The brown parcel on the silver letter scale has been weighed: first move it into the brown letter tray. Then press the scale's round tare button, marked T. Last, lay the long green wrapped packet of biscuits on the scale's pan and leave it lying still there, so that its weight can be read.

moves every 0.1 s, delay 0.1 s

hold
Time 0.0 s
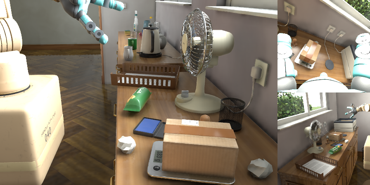C520 R486506406595531492492500400133t500420620i570540620m430540620e367444479

Rt500498499i502501499m498501499
Rt500491495i507504495m493504495
Rt500483489i514508489m486508489
Rt500480484i517510484m483510484
Rt500484486i515509485m485509485
hold
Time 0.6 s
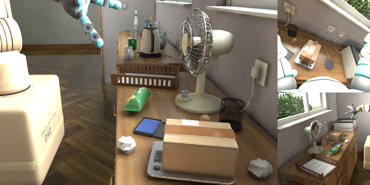C520 R486506406595531492492500400133t500403608i582547610m418547610e367444479

hold
hold
R501501501500500501500i500500501m500500501
R509505504498498504500t500503503i496498504m504498504
R518509508496496509500t500505504
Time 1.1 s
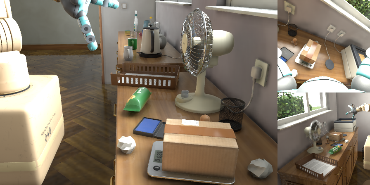C520 R486506407594532493492500400133t500397602i589551602m411551602e367444479

R529516513494494514500t500505505
R536521517492492518500
R540524519491490521500
R541526520492488522500i504503495m496503495
R541527520493487521500t500503502i504502496m496502496
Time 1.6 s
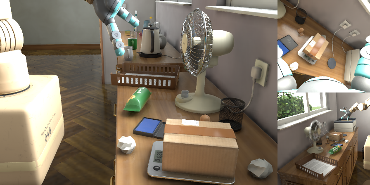C520 R504517415581558499509486401133t500402607i583548609m417548609e375441466

R541527519494485521500t500500501i505503494m495503494
R540529519495484520500i501501498m499501498
R539531519496484520500
R538533518497483520500
R537535517498482520500
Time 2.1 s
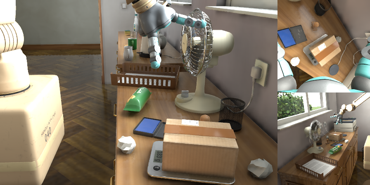C520 R526533426552585510542485411133t500402608i584549608m416549608e403442453

R535537516499481519500
R532538515501481518500t500497497i505503494m495503494
R529538513502482517500t500502502i499499501m501499501
R526536512503484515500t500507506i492495507m508495507
R518529508503488511500t500513510i484491512m516491512
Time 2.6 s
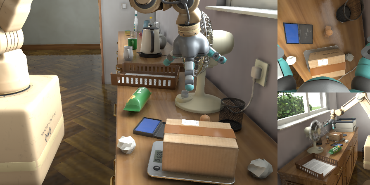C520 R543554434515596522572504431133t500402607i583548609m417548609e437457446

R510520505502492507500t500513509i484491511m516491511
R504510502501496503500t500503502i501501499m499501499
R501503501t500495496i510506492m490506492
Rt500490493i516509488m485509488
Rt500491493i513508489m487508489
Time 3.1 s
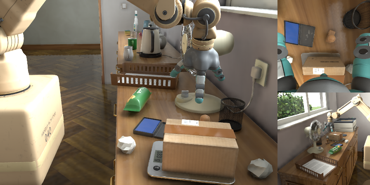C520 R547562436504597525578513439133t500410613i574543617m426543617e449468445

Rt500494495
hold
hold
R500506499
R500514499
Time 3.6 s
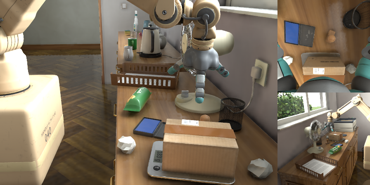C520 R547562436504597525578513439133t500402608i584549608m416549608e449468445

R500521499
R500523499
R500521499
R500517500
R499514501
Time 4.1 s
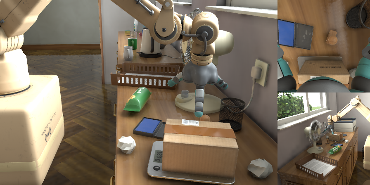C520 R547573436504597526578513439133t500402607i585549608m415549608e453472444

R499511501
R500509502
R501509502
R501508503
R501507503m504498504
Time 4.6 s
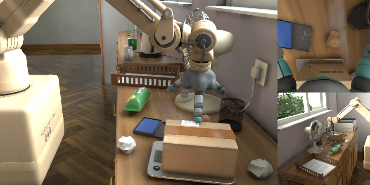C520 R547578437504597524578512438133t500402607i585549608m412551604e455474444

R501505505m505497505
R502503508m507496507
R502500511m508495508
R502500511m508495508
R502501507m508496507
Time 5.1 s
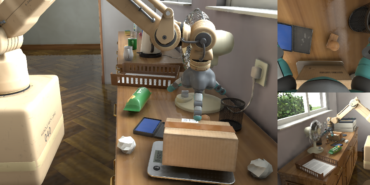C520 R548578440504597522578511438133t500402607i585549608m413550605e456474446

R501501502
hold
hold
R502503507505500499500m506496506
R503504514507500499500
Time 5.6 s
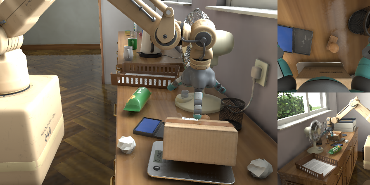C520 R548577442504597523578512438133t500402607i585549608m415549606e455474446

R503513515507500499500
R502521512507500499500
R501521503508500499500m509495508
R500511495507500499500
R499503497m501499501
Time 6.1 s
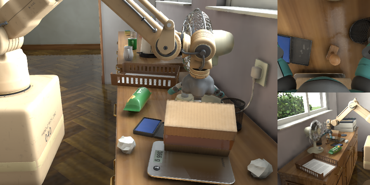C520 R549585447505595531578516439133t500402607i585549608m421546612e458478446

R500499502m496503497
R501496507m494504495
R501494509m495503495
R501495507
hold
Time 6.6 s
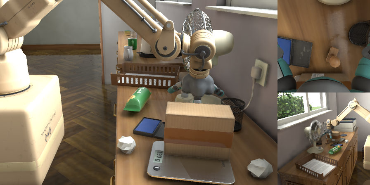C520 R549583449505594534578517440133t500402607i585549608m417548609e459478446

hold
hold
hold
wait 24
R499488497498494496500i504502495m493504492
R499474494495487491500t500504503i502501498m496503495
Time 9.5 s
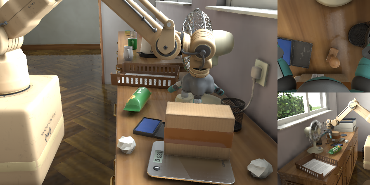C520 R550583449506594533579516441133t500402607i585549608m418547610e459478447

R498462492492481486500t500507506i498499502m499501499
R499456490489477484500t500510508i495497505m504498503
R499456487487474484500t500511508i494497505m504498503
R498463483486474484500t500511507i495497504m503498503
R498476477486474485500t500507504i495497504m504497503
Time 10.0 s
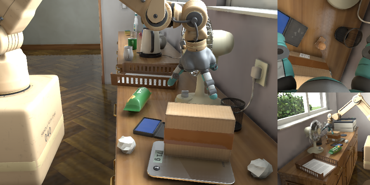C520 R549562443520596521596485477133t500413616i581547611m420546611e447464449

R498488471485474486500t500507503i494496505m507496505
R499496468483474487500t500505502i492495507m509495507
R499500466482474488500t500505501i490494506m510494506
R498502466481474489500t500502500i495497502m504498502
R498503465480474490500t500506501i495497502m504497502
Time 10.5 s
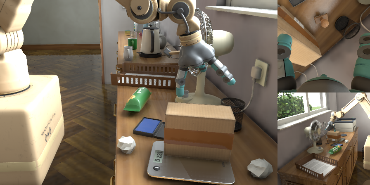C520 R549557427537593507587463533133t500422620i572541618m428541618e439458447

R498502465480475491500t500501500i501500500m499500500
R498504467480477492500t500501500i498499501m502499501
R498516475483482493500t500499499i497498501m504498501
R499528484487488495500t500502501i493496503m506496503
R500531492493494498500t500500499i498499500m502499500
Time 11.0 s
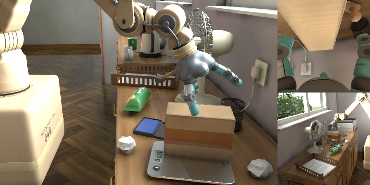C520 R548561411550586495561469573133t500424620i569540619m431540619e438458442

R500525498497498499500t500502500i497498500m503498500
R499514500t500505499i495497499m505497499
Rt500508500i492496500m507496500
Rt500510500i491495500m509495500
Rt500511500i490495500m509495500
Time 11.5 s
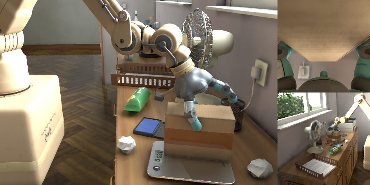C520 R548572409553585492556473579118t500431620i560535620m439535620e443463440

Rt500511500i491495500m509495500
Rt500511500i491495500m509495500
Rt500498500i501501500m509495500
Rt500496500m509495500
Rt500503500i496498500m501500500
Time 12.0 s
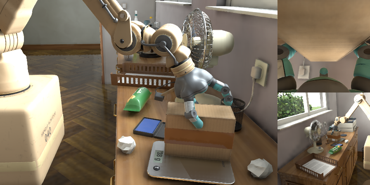C520 R548572409553585492556473579099t500439620i555532620m452528620e443463440

Rt500508500i491495500m502499500
Rt500511500i488493500m504498500
hold
Rt500510499i488493500m506497499
hold
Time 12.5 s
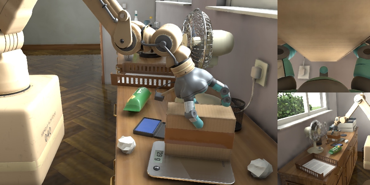C520 R548572409553585492556473579093t500441620i553531620m456525620e443463440

hold
hold
hold
hold
hold
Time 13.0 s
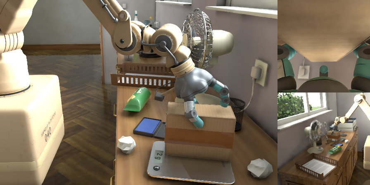C520 R548572409553585492556473579090t500442619i553531620m460523619e443463440

R499498500
hold
hold
hold
R500493500
R499485501500502500500
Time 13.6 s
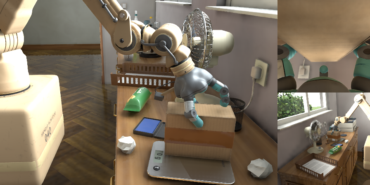C520 R548572409553585492556473579090t500442619i553531620m460523619e443463440

R498476504500504500500
R496468508501507500500t500508500i488494500
R491463517501511501500i488494500
R486462527501514501500i488495500
R483467537501516501500i488495500
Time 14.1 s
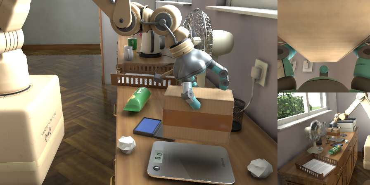C520 R546558413551585487564473572090t500441619i553531620m460523619e434455445

R480473542501517501500i488495500
R479480545501518500500i488495500
R478485547501518499500i487495500
R478488549501518499500i487495500
R479490549501518499500i487495500
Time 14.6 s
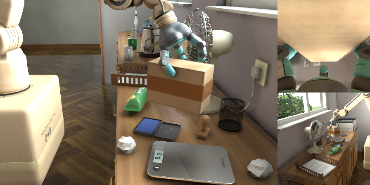C520 R535545436544586473584472547090t500441619i553531620m460523619e420447457

R480492550501517498500i487495500
R481493551501517497500i487495500
R481495551502517496500i487495500
R482496551502517495500i487495500
R484497552502517494500i487495500
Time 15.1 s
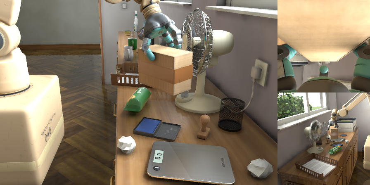C520 R524541463537584461593467518090t500441619i553531620m460523619e413444465

R485498553502516494500i487496500
R485500553503516494500i487496500
R486500553503516493500i487496500
R487501553503515492500i487496500
R487502553503514492500i487496500
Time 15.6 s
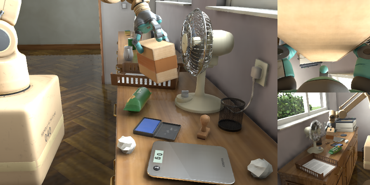C520 R515540491534581453589455488090t500441619i553531620m460523619e414446474

R488503553503514491500i487496500
R489503553502513491500i487496500
R490504554502511490500i487496500
R490504553502510489500i487496500
R490504553502508488500i487496500
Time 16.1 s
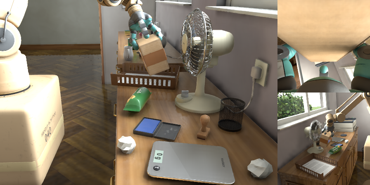C520 R509541517535578448576443467090t500441619i553531620m460523619e418451487

R492505553502507488500i487496500
R493506553501505487500i487496499
R494507553501504486500i487496499
R494508553500502485500i487496500
R495510553500500485500i487497500
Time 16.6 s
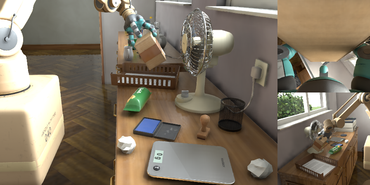C520 R505544546546569444555429456090t500441619i553531620m460523619e421460504

R496516551500499485500i487497500
R497523547500500484500i487497500
R497531541499500485500i487497500
R497539535499499486500i487497500
R498545526500499488500i487497500
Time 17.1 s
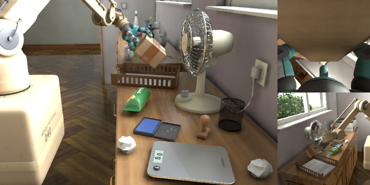C520 R502555575564552443530415456090t500441619i553531620m460523619e422478524

R498547517500499490500i487497500
R499543508500499492500i487497500
R499536503500500494500i487497500
R499526501501500497500i487497500
R500518500501500498500t500506500i490497500
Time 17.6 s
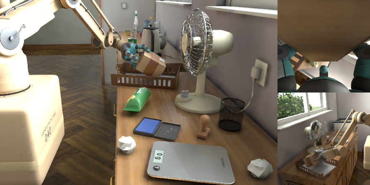C520 R501579584573539443515411457090t500441619i553531620m460523619e424501536

R500509499t500502500i497499500
Rt500499500i501500500
R499500500m499501500
Rt500499500
Ri501500500m498501500
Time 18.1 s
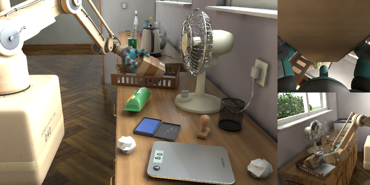C520 R501584584573538444513411457093t500439619i555532619m460523619e424505538

Rt500498500i502501500m497502500
Rt500494500i506503500m492505500
Rt500493500i506504500m489506500
Rt500494500i504502500m488507500
Ri501500500
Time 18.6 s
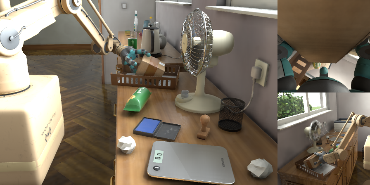C520 R501584584573539444513411456105t500434619i559534620m453527619e424505538

Ri498499500
Ri497498500
Rt500501500i497498500
Rt500502500i497498500
hold
Rt500502500
Rt500502500
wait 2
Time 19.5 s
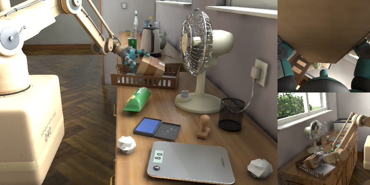C520 R501584584573539444513411456110t500432619i556532619m445532619e424505538

Rt500502500
R499500499
R498502499t500500501i501501500m498501500
R497506499t500499501
R496510498t500498501
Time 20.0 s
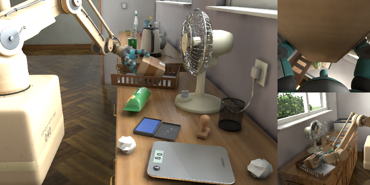C520 R501585584573539444513411456109t500434619i556532619m445532619e424505538

R495511498t500497500i502501500m498501500
R494511498
Rt500498500
R499502499
hold
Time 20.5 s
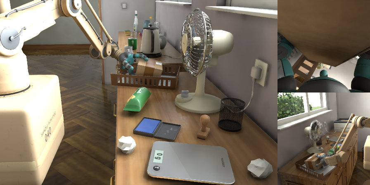C520 R499590583573538444513411457115t500430620i558533620m443533619e423508539

hold
R502498499500500503500t500496499i503502500m496502500
R503496498500500506500t500495499
R504494497500500508500t500491499i506503500m494504500
R503494497500500509500t500495499i503501500m497501500
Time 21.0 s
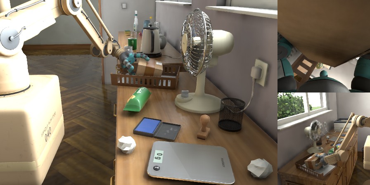C520 R500589583571543444519412456121t500426619i560535620m440535620e424506538

R503494497501500509500t500494499i504503500m496502500
R503494497501500508500t500496499m497502500
R496493496500500507500t500494499i505503500m494503500
R487492495501500506500t500500501i502501500m498501500
R482482490503498504500t500499500i504502500m496502500
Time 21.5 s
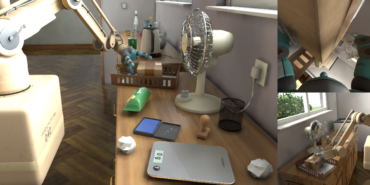C520 R500586581564552444531416456133t500418618i566538620m434538619e425500535

R483472482505496502500t500500499i503502499m497502499
R491471467509494501500t500495497i506503497m494503497
R501475455512493501500t500498499i502501499m498501499
R507478450513492501500t500496498i504502498m496502498
R508479449514491500500m498501499
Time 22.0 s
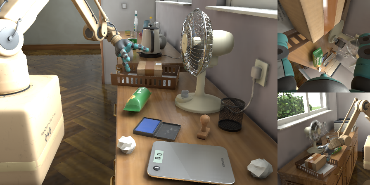C520 R495573565566563460540425447133t500415617i572541618m428542618e421476523

R508480449513491500500t500495497i505503497m496503497
R508481448512491500500t500499499i501500499m500500499
R509484448511492499500t500497498i503501498m497502498
R509486447509493498500i502501498m497502498
R509487447507493498500t500499499
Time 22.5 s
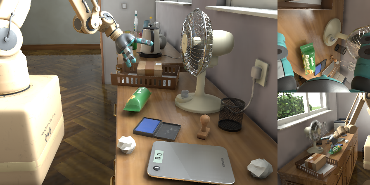C520 R500564537571569486549438439133t500411614i575543616m424544616e417454497

R509489447505494498500t500501500i501501499m500500499
R509491447503495498500t500500499i501501499m500500499
R509492447501495498500t500499499
R509494447499496498500
R509495447498497497500
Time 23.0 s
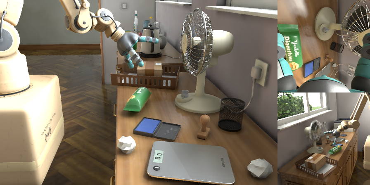C520 R505559511574567499553440440133t500411613i577545614m424544616e413446478

R509497447496498497500t500500501
R508498446495499498500
R509499446494499498500
R509500446493499498500
R509501447493499498500
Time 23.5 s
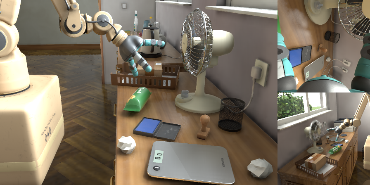C520 R510557482577564498553434447133t500410614i578545614m425543616e413445468

R509502447493499498500
R509503446493499499500
R509504446493499500500
R508506447493499500500
R508507447493499500500
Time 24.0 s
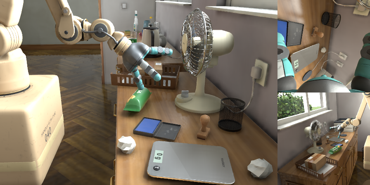C520 R515559450579561492553426458133t500410614i578545614m425543616e418446459

R508508447493499501500
R508510447493499502500
R508511448493499503500
R508513448493499503500
R508514448494499503500
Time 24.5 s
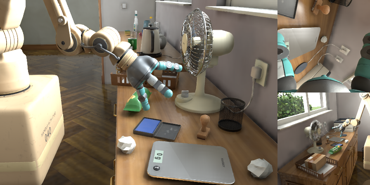C520 R520564422577562486556423469133t500410614i578545614m425543616e427451447

R508516449495498504500
R508517450494498504500
R508519451494498504500
R509521455495498504500
R509522461496498504500
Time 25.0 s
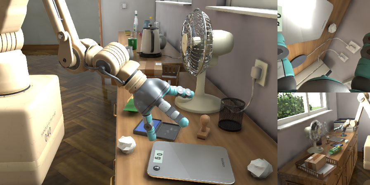C520 R525574394574565483562424480133t500410614i578545614m424544616e435459433

R507520474
R505517486498500501500
R503510495499500501500
hold
hold
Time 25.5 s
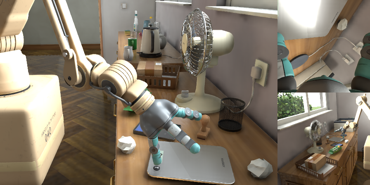C520 R528583384572567482565426484133t500410614i578545614m424544616e441468424

hold
hold
R500500500
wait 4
R499500500
R499502500
R499504500
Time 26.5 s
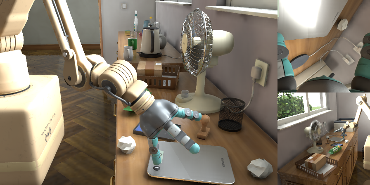C520 R528583384572567482565426484133t500410614i578545614m424544615e441468424

R499505500
R499505500
R499504500
R500504500
R500504500
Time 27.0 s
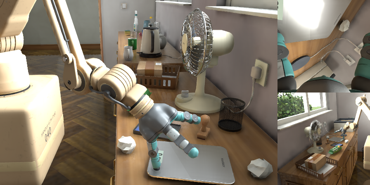C520 R527585384572567482565426484133t500410614i578545614m423544615e443470423

R500504500
R500500500
Rt500499499
hold
Rt500499499
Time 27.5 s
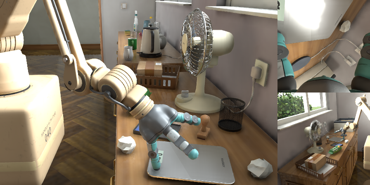C520 R527586384571568482566426483133t500411614i578545614m423544615e443470423

Rt500499499
hold
Rt500499499
R500498500500500499500
R500495500t500499499
R500492500
R500490500
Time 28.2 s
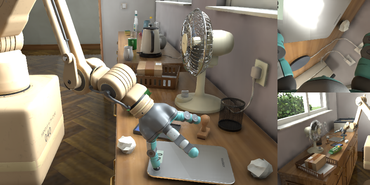C520 R527585384572567482565426483133t500410613i578545614m423544615e442470424

R500492500t500500501
R500496500
hold
hold
hold
hold
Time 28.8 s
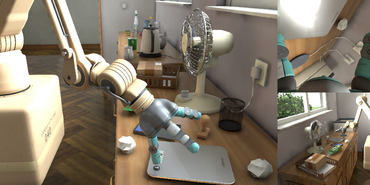C520 R528582384572567482565426483133t500410614i578545614m423544615e441468425

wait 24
R498492507500500501500t500503501i498499501m501499500
R496486516501500503500t500504502m504497503
R493483528502500505500t500506503i496498503
R491485538503499506500t500506504i495497504m504498502
R489487545503499507500t500504503i493496505m505497502
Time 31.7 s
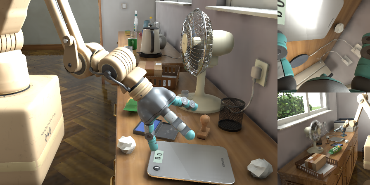C520 R525577393568571483569430482133t500414616i575543615m428542618e437462430

R488488549503500508500t500504503i496497503m505497501
R487490550503500508500t500506502i495497502m504498500
R487492550504499508500t500507501i496498501
R488494550504499508500i496498500m501500498
R488496550504499508500t500504500i496497500m502499499
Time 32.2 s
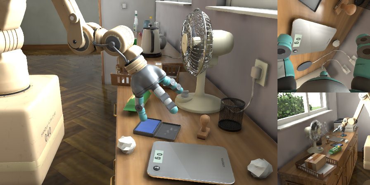C520 R518571420557581488579442479133t500423620i568539620m435537621e429452444

R488498550503499508500t500504500i496498500m502499499
R488499550503499509500t500502500i497498501m502499500
R488501550504500509500t500505501i494496502m506497502
R489502550504500508500t500500499i500500499m499500500
R489503550504499508500t500502501i497498501m503498501
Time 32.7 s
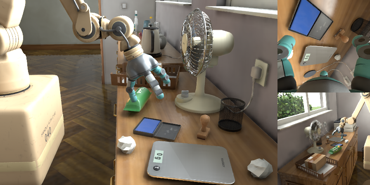C520 R512571444545589493586455476124t500427620i563536620m438536620e423448455

R489505551504499508500t500499499i502501499m498501499
R489507550504499508500
R490509550504499508500
R490511550504499509500
R490512549504499509500
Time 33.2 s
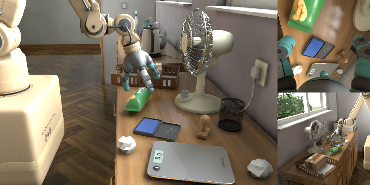C520 R505574474530595499592471475123t500428619i563536620m438536620e424448464

R492513546504499508500
R493514540504499507500
R496514530503499505500
R498512519502500504500
R499507509
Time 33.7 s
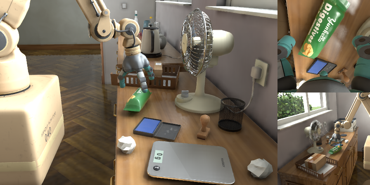C520 R501581494519598504595483475124t500428619i563536620m438536620e430453473

hold
hold
hold
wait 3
R501500500
hold
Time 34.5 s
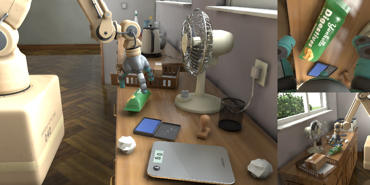C520 R501583496517598505595485474124t500428619i563536620m438536620e432454474

hold
hold
R502510501501500500500t500502500i499499500m501500500
R504521503t500505501i495497501m505497501
R507528504t500504501i498499500m502499500
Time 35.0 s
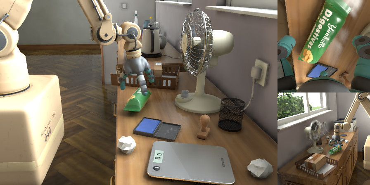C520 R502586496517598505595485474123t500428619i562536620m438536620e434455475

R506529504500501500500
R504526503t500505501i494496501m506497501
R503521501t500502499i499499499m501499499
R502511500t500500499i499499500m501499500
R501503500t500505500i493496501m507496501
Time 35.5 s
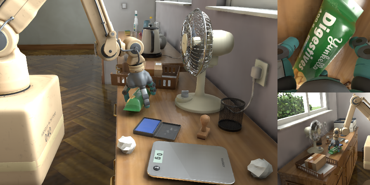C520 R505599498517598505595485473112t500434620i558533620m443533620e446466479

Rt500499500i501500500m499500500
Rt500504500i496497500m504498500
Rt500500499i502501499m498501499
Rt500504500i498499499m501499499
Rt500506500i496498499m504498499
Rt500510500i493496499m507496499
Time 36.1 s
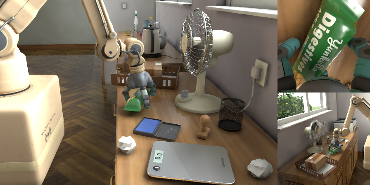C520 R505600498517598505595485473106t500437620i555532620m445532620e447466479

Rt500511500i491495500m509495500
Rt500512500i490494500m510494500
Rt500497500i489494500m511494500
Rt500502500i498499500m502499500
Rt500507499i493496499m506496499
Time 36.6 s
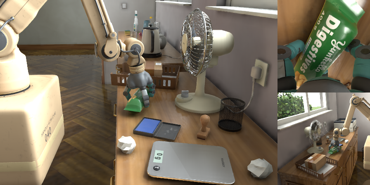C520 R505600498517598505595485473085t500445620i545526620m455526620e447466479

Rt500515497i491494498m509495498
Rt500516497i488492497m512493497
Rt500517497i487491497m513492497
Rt500516497i487491497m512492497
Ri488491497m512492497
Ri488491497m511492497
Ri489491497m511492497
Ri489491497m510491497
Ri489491497m510491497
R499499500i489490497m510491497
R499498500i489490497m510491497
Ri490490497m510490497
Ri490489497m509490497
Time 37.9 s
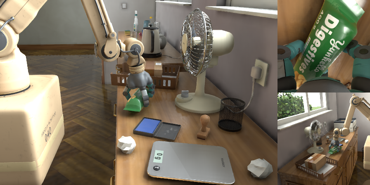C520 R505600498517598506595485473080t500446619i543525619m458524619e447466479

Ri490489497m509490497
Ri490489497m509490497
R500495500i491489497m509490497
R500489499i491489497m508489497
R501482495i491489497m508489497
R503476487500499500500i491489497m508489497
R508472476i492489497m508489497
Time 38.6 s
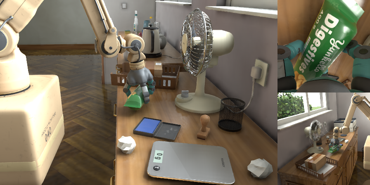C520 R505594497517598505595485474080t500446619i542524619m458524619e444463478

R512474465i492488497m507489497
R514479457500499500500i492488497m507489498
R516484453i493488497m507489498
R517487452500499500500i493488497m507489498
R517490451500499500500i493488498m507489498
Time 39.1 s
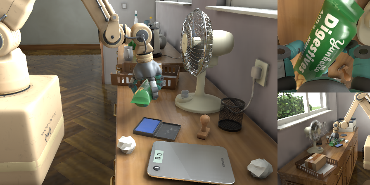C520 R512584478517598506596485475080t500446619i542524619m458524619e438457466

R517492450500499500500i493488498m506489498
R517493450i494488498m506489498
R518494450499499500500i494488497m506489497
R518495450499499500500i494488497m506488498
R518496450i494488497m506488498
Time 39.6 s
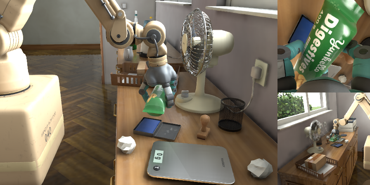C520 R522580451516598507596486477080t500446619i542524619m458524619e440458454

R518497450500499500500i494488498m505488498
R518499451i494488498m505488498
R519501451499499500500i494488498m505488498
R520503451499499500500i494488498m505488498
R520505452i494488498m505488498
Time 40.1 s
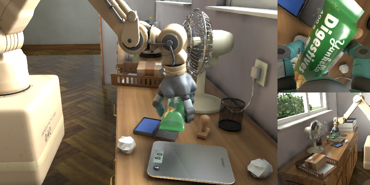C520 R532580424516599507597486479080t500446619i542524619m458524619e445464443

R520509454500499499500i494488498m505488498
R519514457i494488498m505488498
R516519465500499500500i494488498m505488498
R511523476i494488498m505488498
R506522487i494488498m505488498
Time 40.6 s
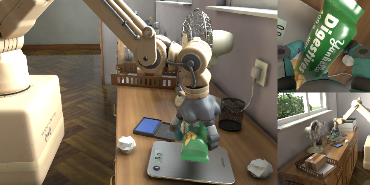C520 R543587401516598508597486481080t500446619i542524619m458524619e453477431

R502517494499500500500i494488498m505488498
R500510499i494488498m505488498
Ri494488498m505488498
R499499501i494488498m505488498
Ri494488498m506488498
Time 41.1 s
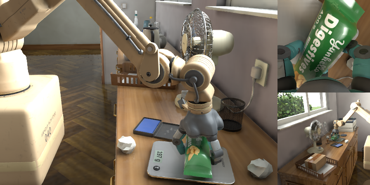C520 R544595397516598507597486482080t500446619i542524619m458524619e457484428

Ri494488498m506488498
R500500500t500508499i496495499m504495499
Rt500500499i499500500m501500500
Rt500499500i501500500m499500500
hold
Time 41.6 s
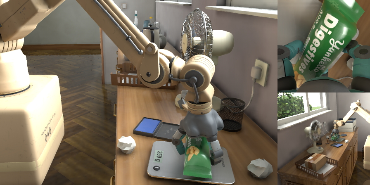C520 R544595397516598507597486482082t500444619i542524619m458524619e457484428

Rt500500501i501501500m499501500
Ri502501500m498501500
Rt500496500i505503500m495503500
Rt500493500i511506500m489506500
Rt500492499m492505500
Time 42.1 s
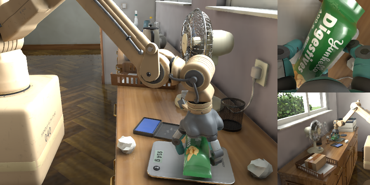C520 R544595397516599507597486482086t500442620i544526619m456526619e457484428

Rt500497500i506503500
Rt500501500m498501500
Rt500503500
R499496500t500499500i503502500m497502500
R498488499t500499500
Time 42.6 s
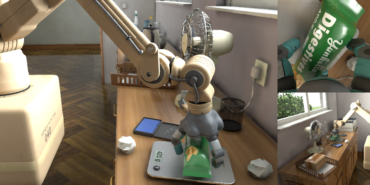C520 R544595397516599507597486482101t500438619i552530619m448530619e457484428

R496479499500500499500t500498500m497502500
R494470499499500499500t500495500i505503500m495503500
R491464501496500496500t500498500i502501500m497502500
R488461504493501492500t500495500i504503500m495503500
R486462506490501489500t500499500i501501500m498501500
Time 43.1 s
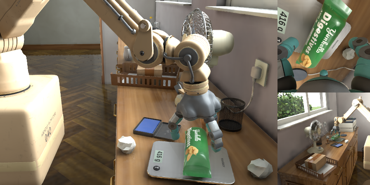C520 R542583397518598505597483482111t500434620i557533619m443533620e451475430

R485467508488501487500t500495500i504502500m496502500
R486473509488502486500t500498500i502501500m498501500
R487476508489502487500t500495500i505503500m496503500
R490480506491501490500t500498500i502501500m498501500
R492485504493501493500t500495500i505503500m496502500
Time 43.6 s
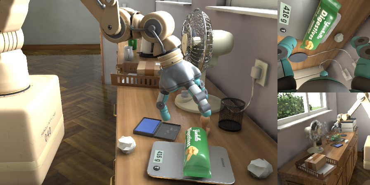C520 R535566400540590485589458486119t500430620i560535620m439535620e435457440

R495491503496500496500t500494500i506503500m494503500
R498496502498500498500
hold
hold
hold
hold
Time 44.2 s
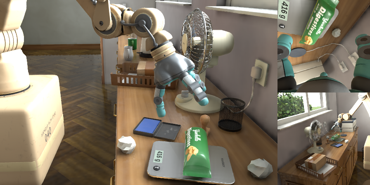C520 R533562402547586478586450488133t500422620i568539619m432539620e430453443

hold
R500501499
hold
hold
hold
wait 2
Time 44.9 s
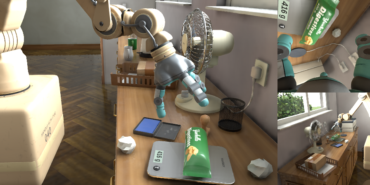C520 R533562402547586478586450488133t500422620i568539619m432539620e431454443

hold
hold
hold
hold
hold
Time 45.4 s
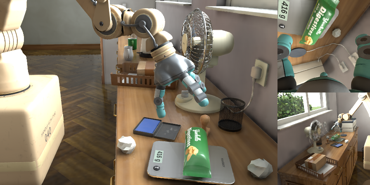C520 R533562402547586478586450488133t500422620i568539619m432539620e431454443

done
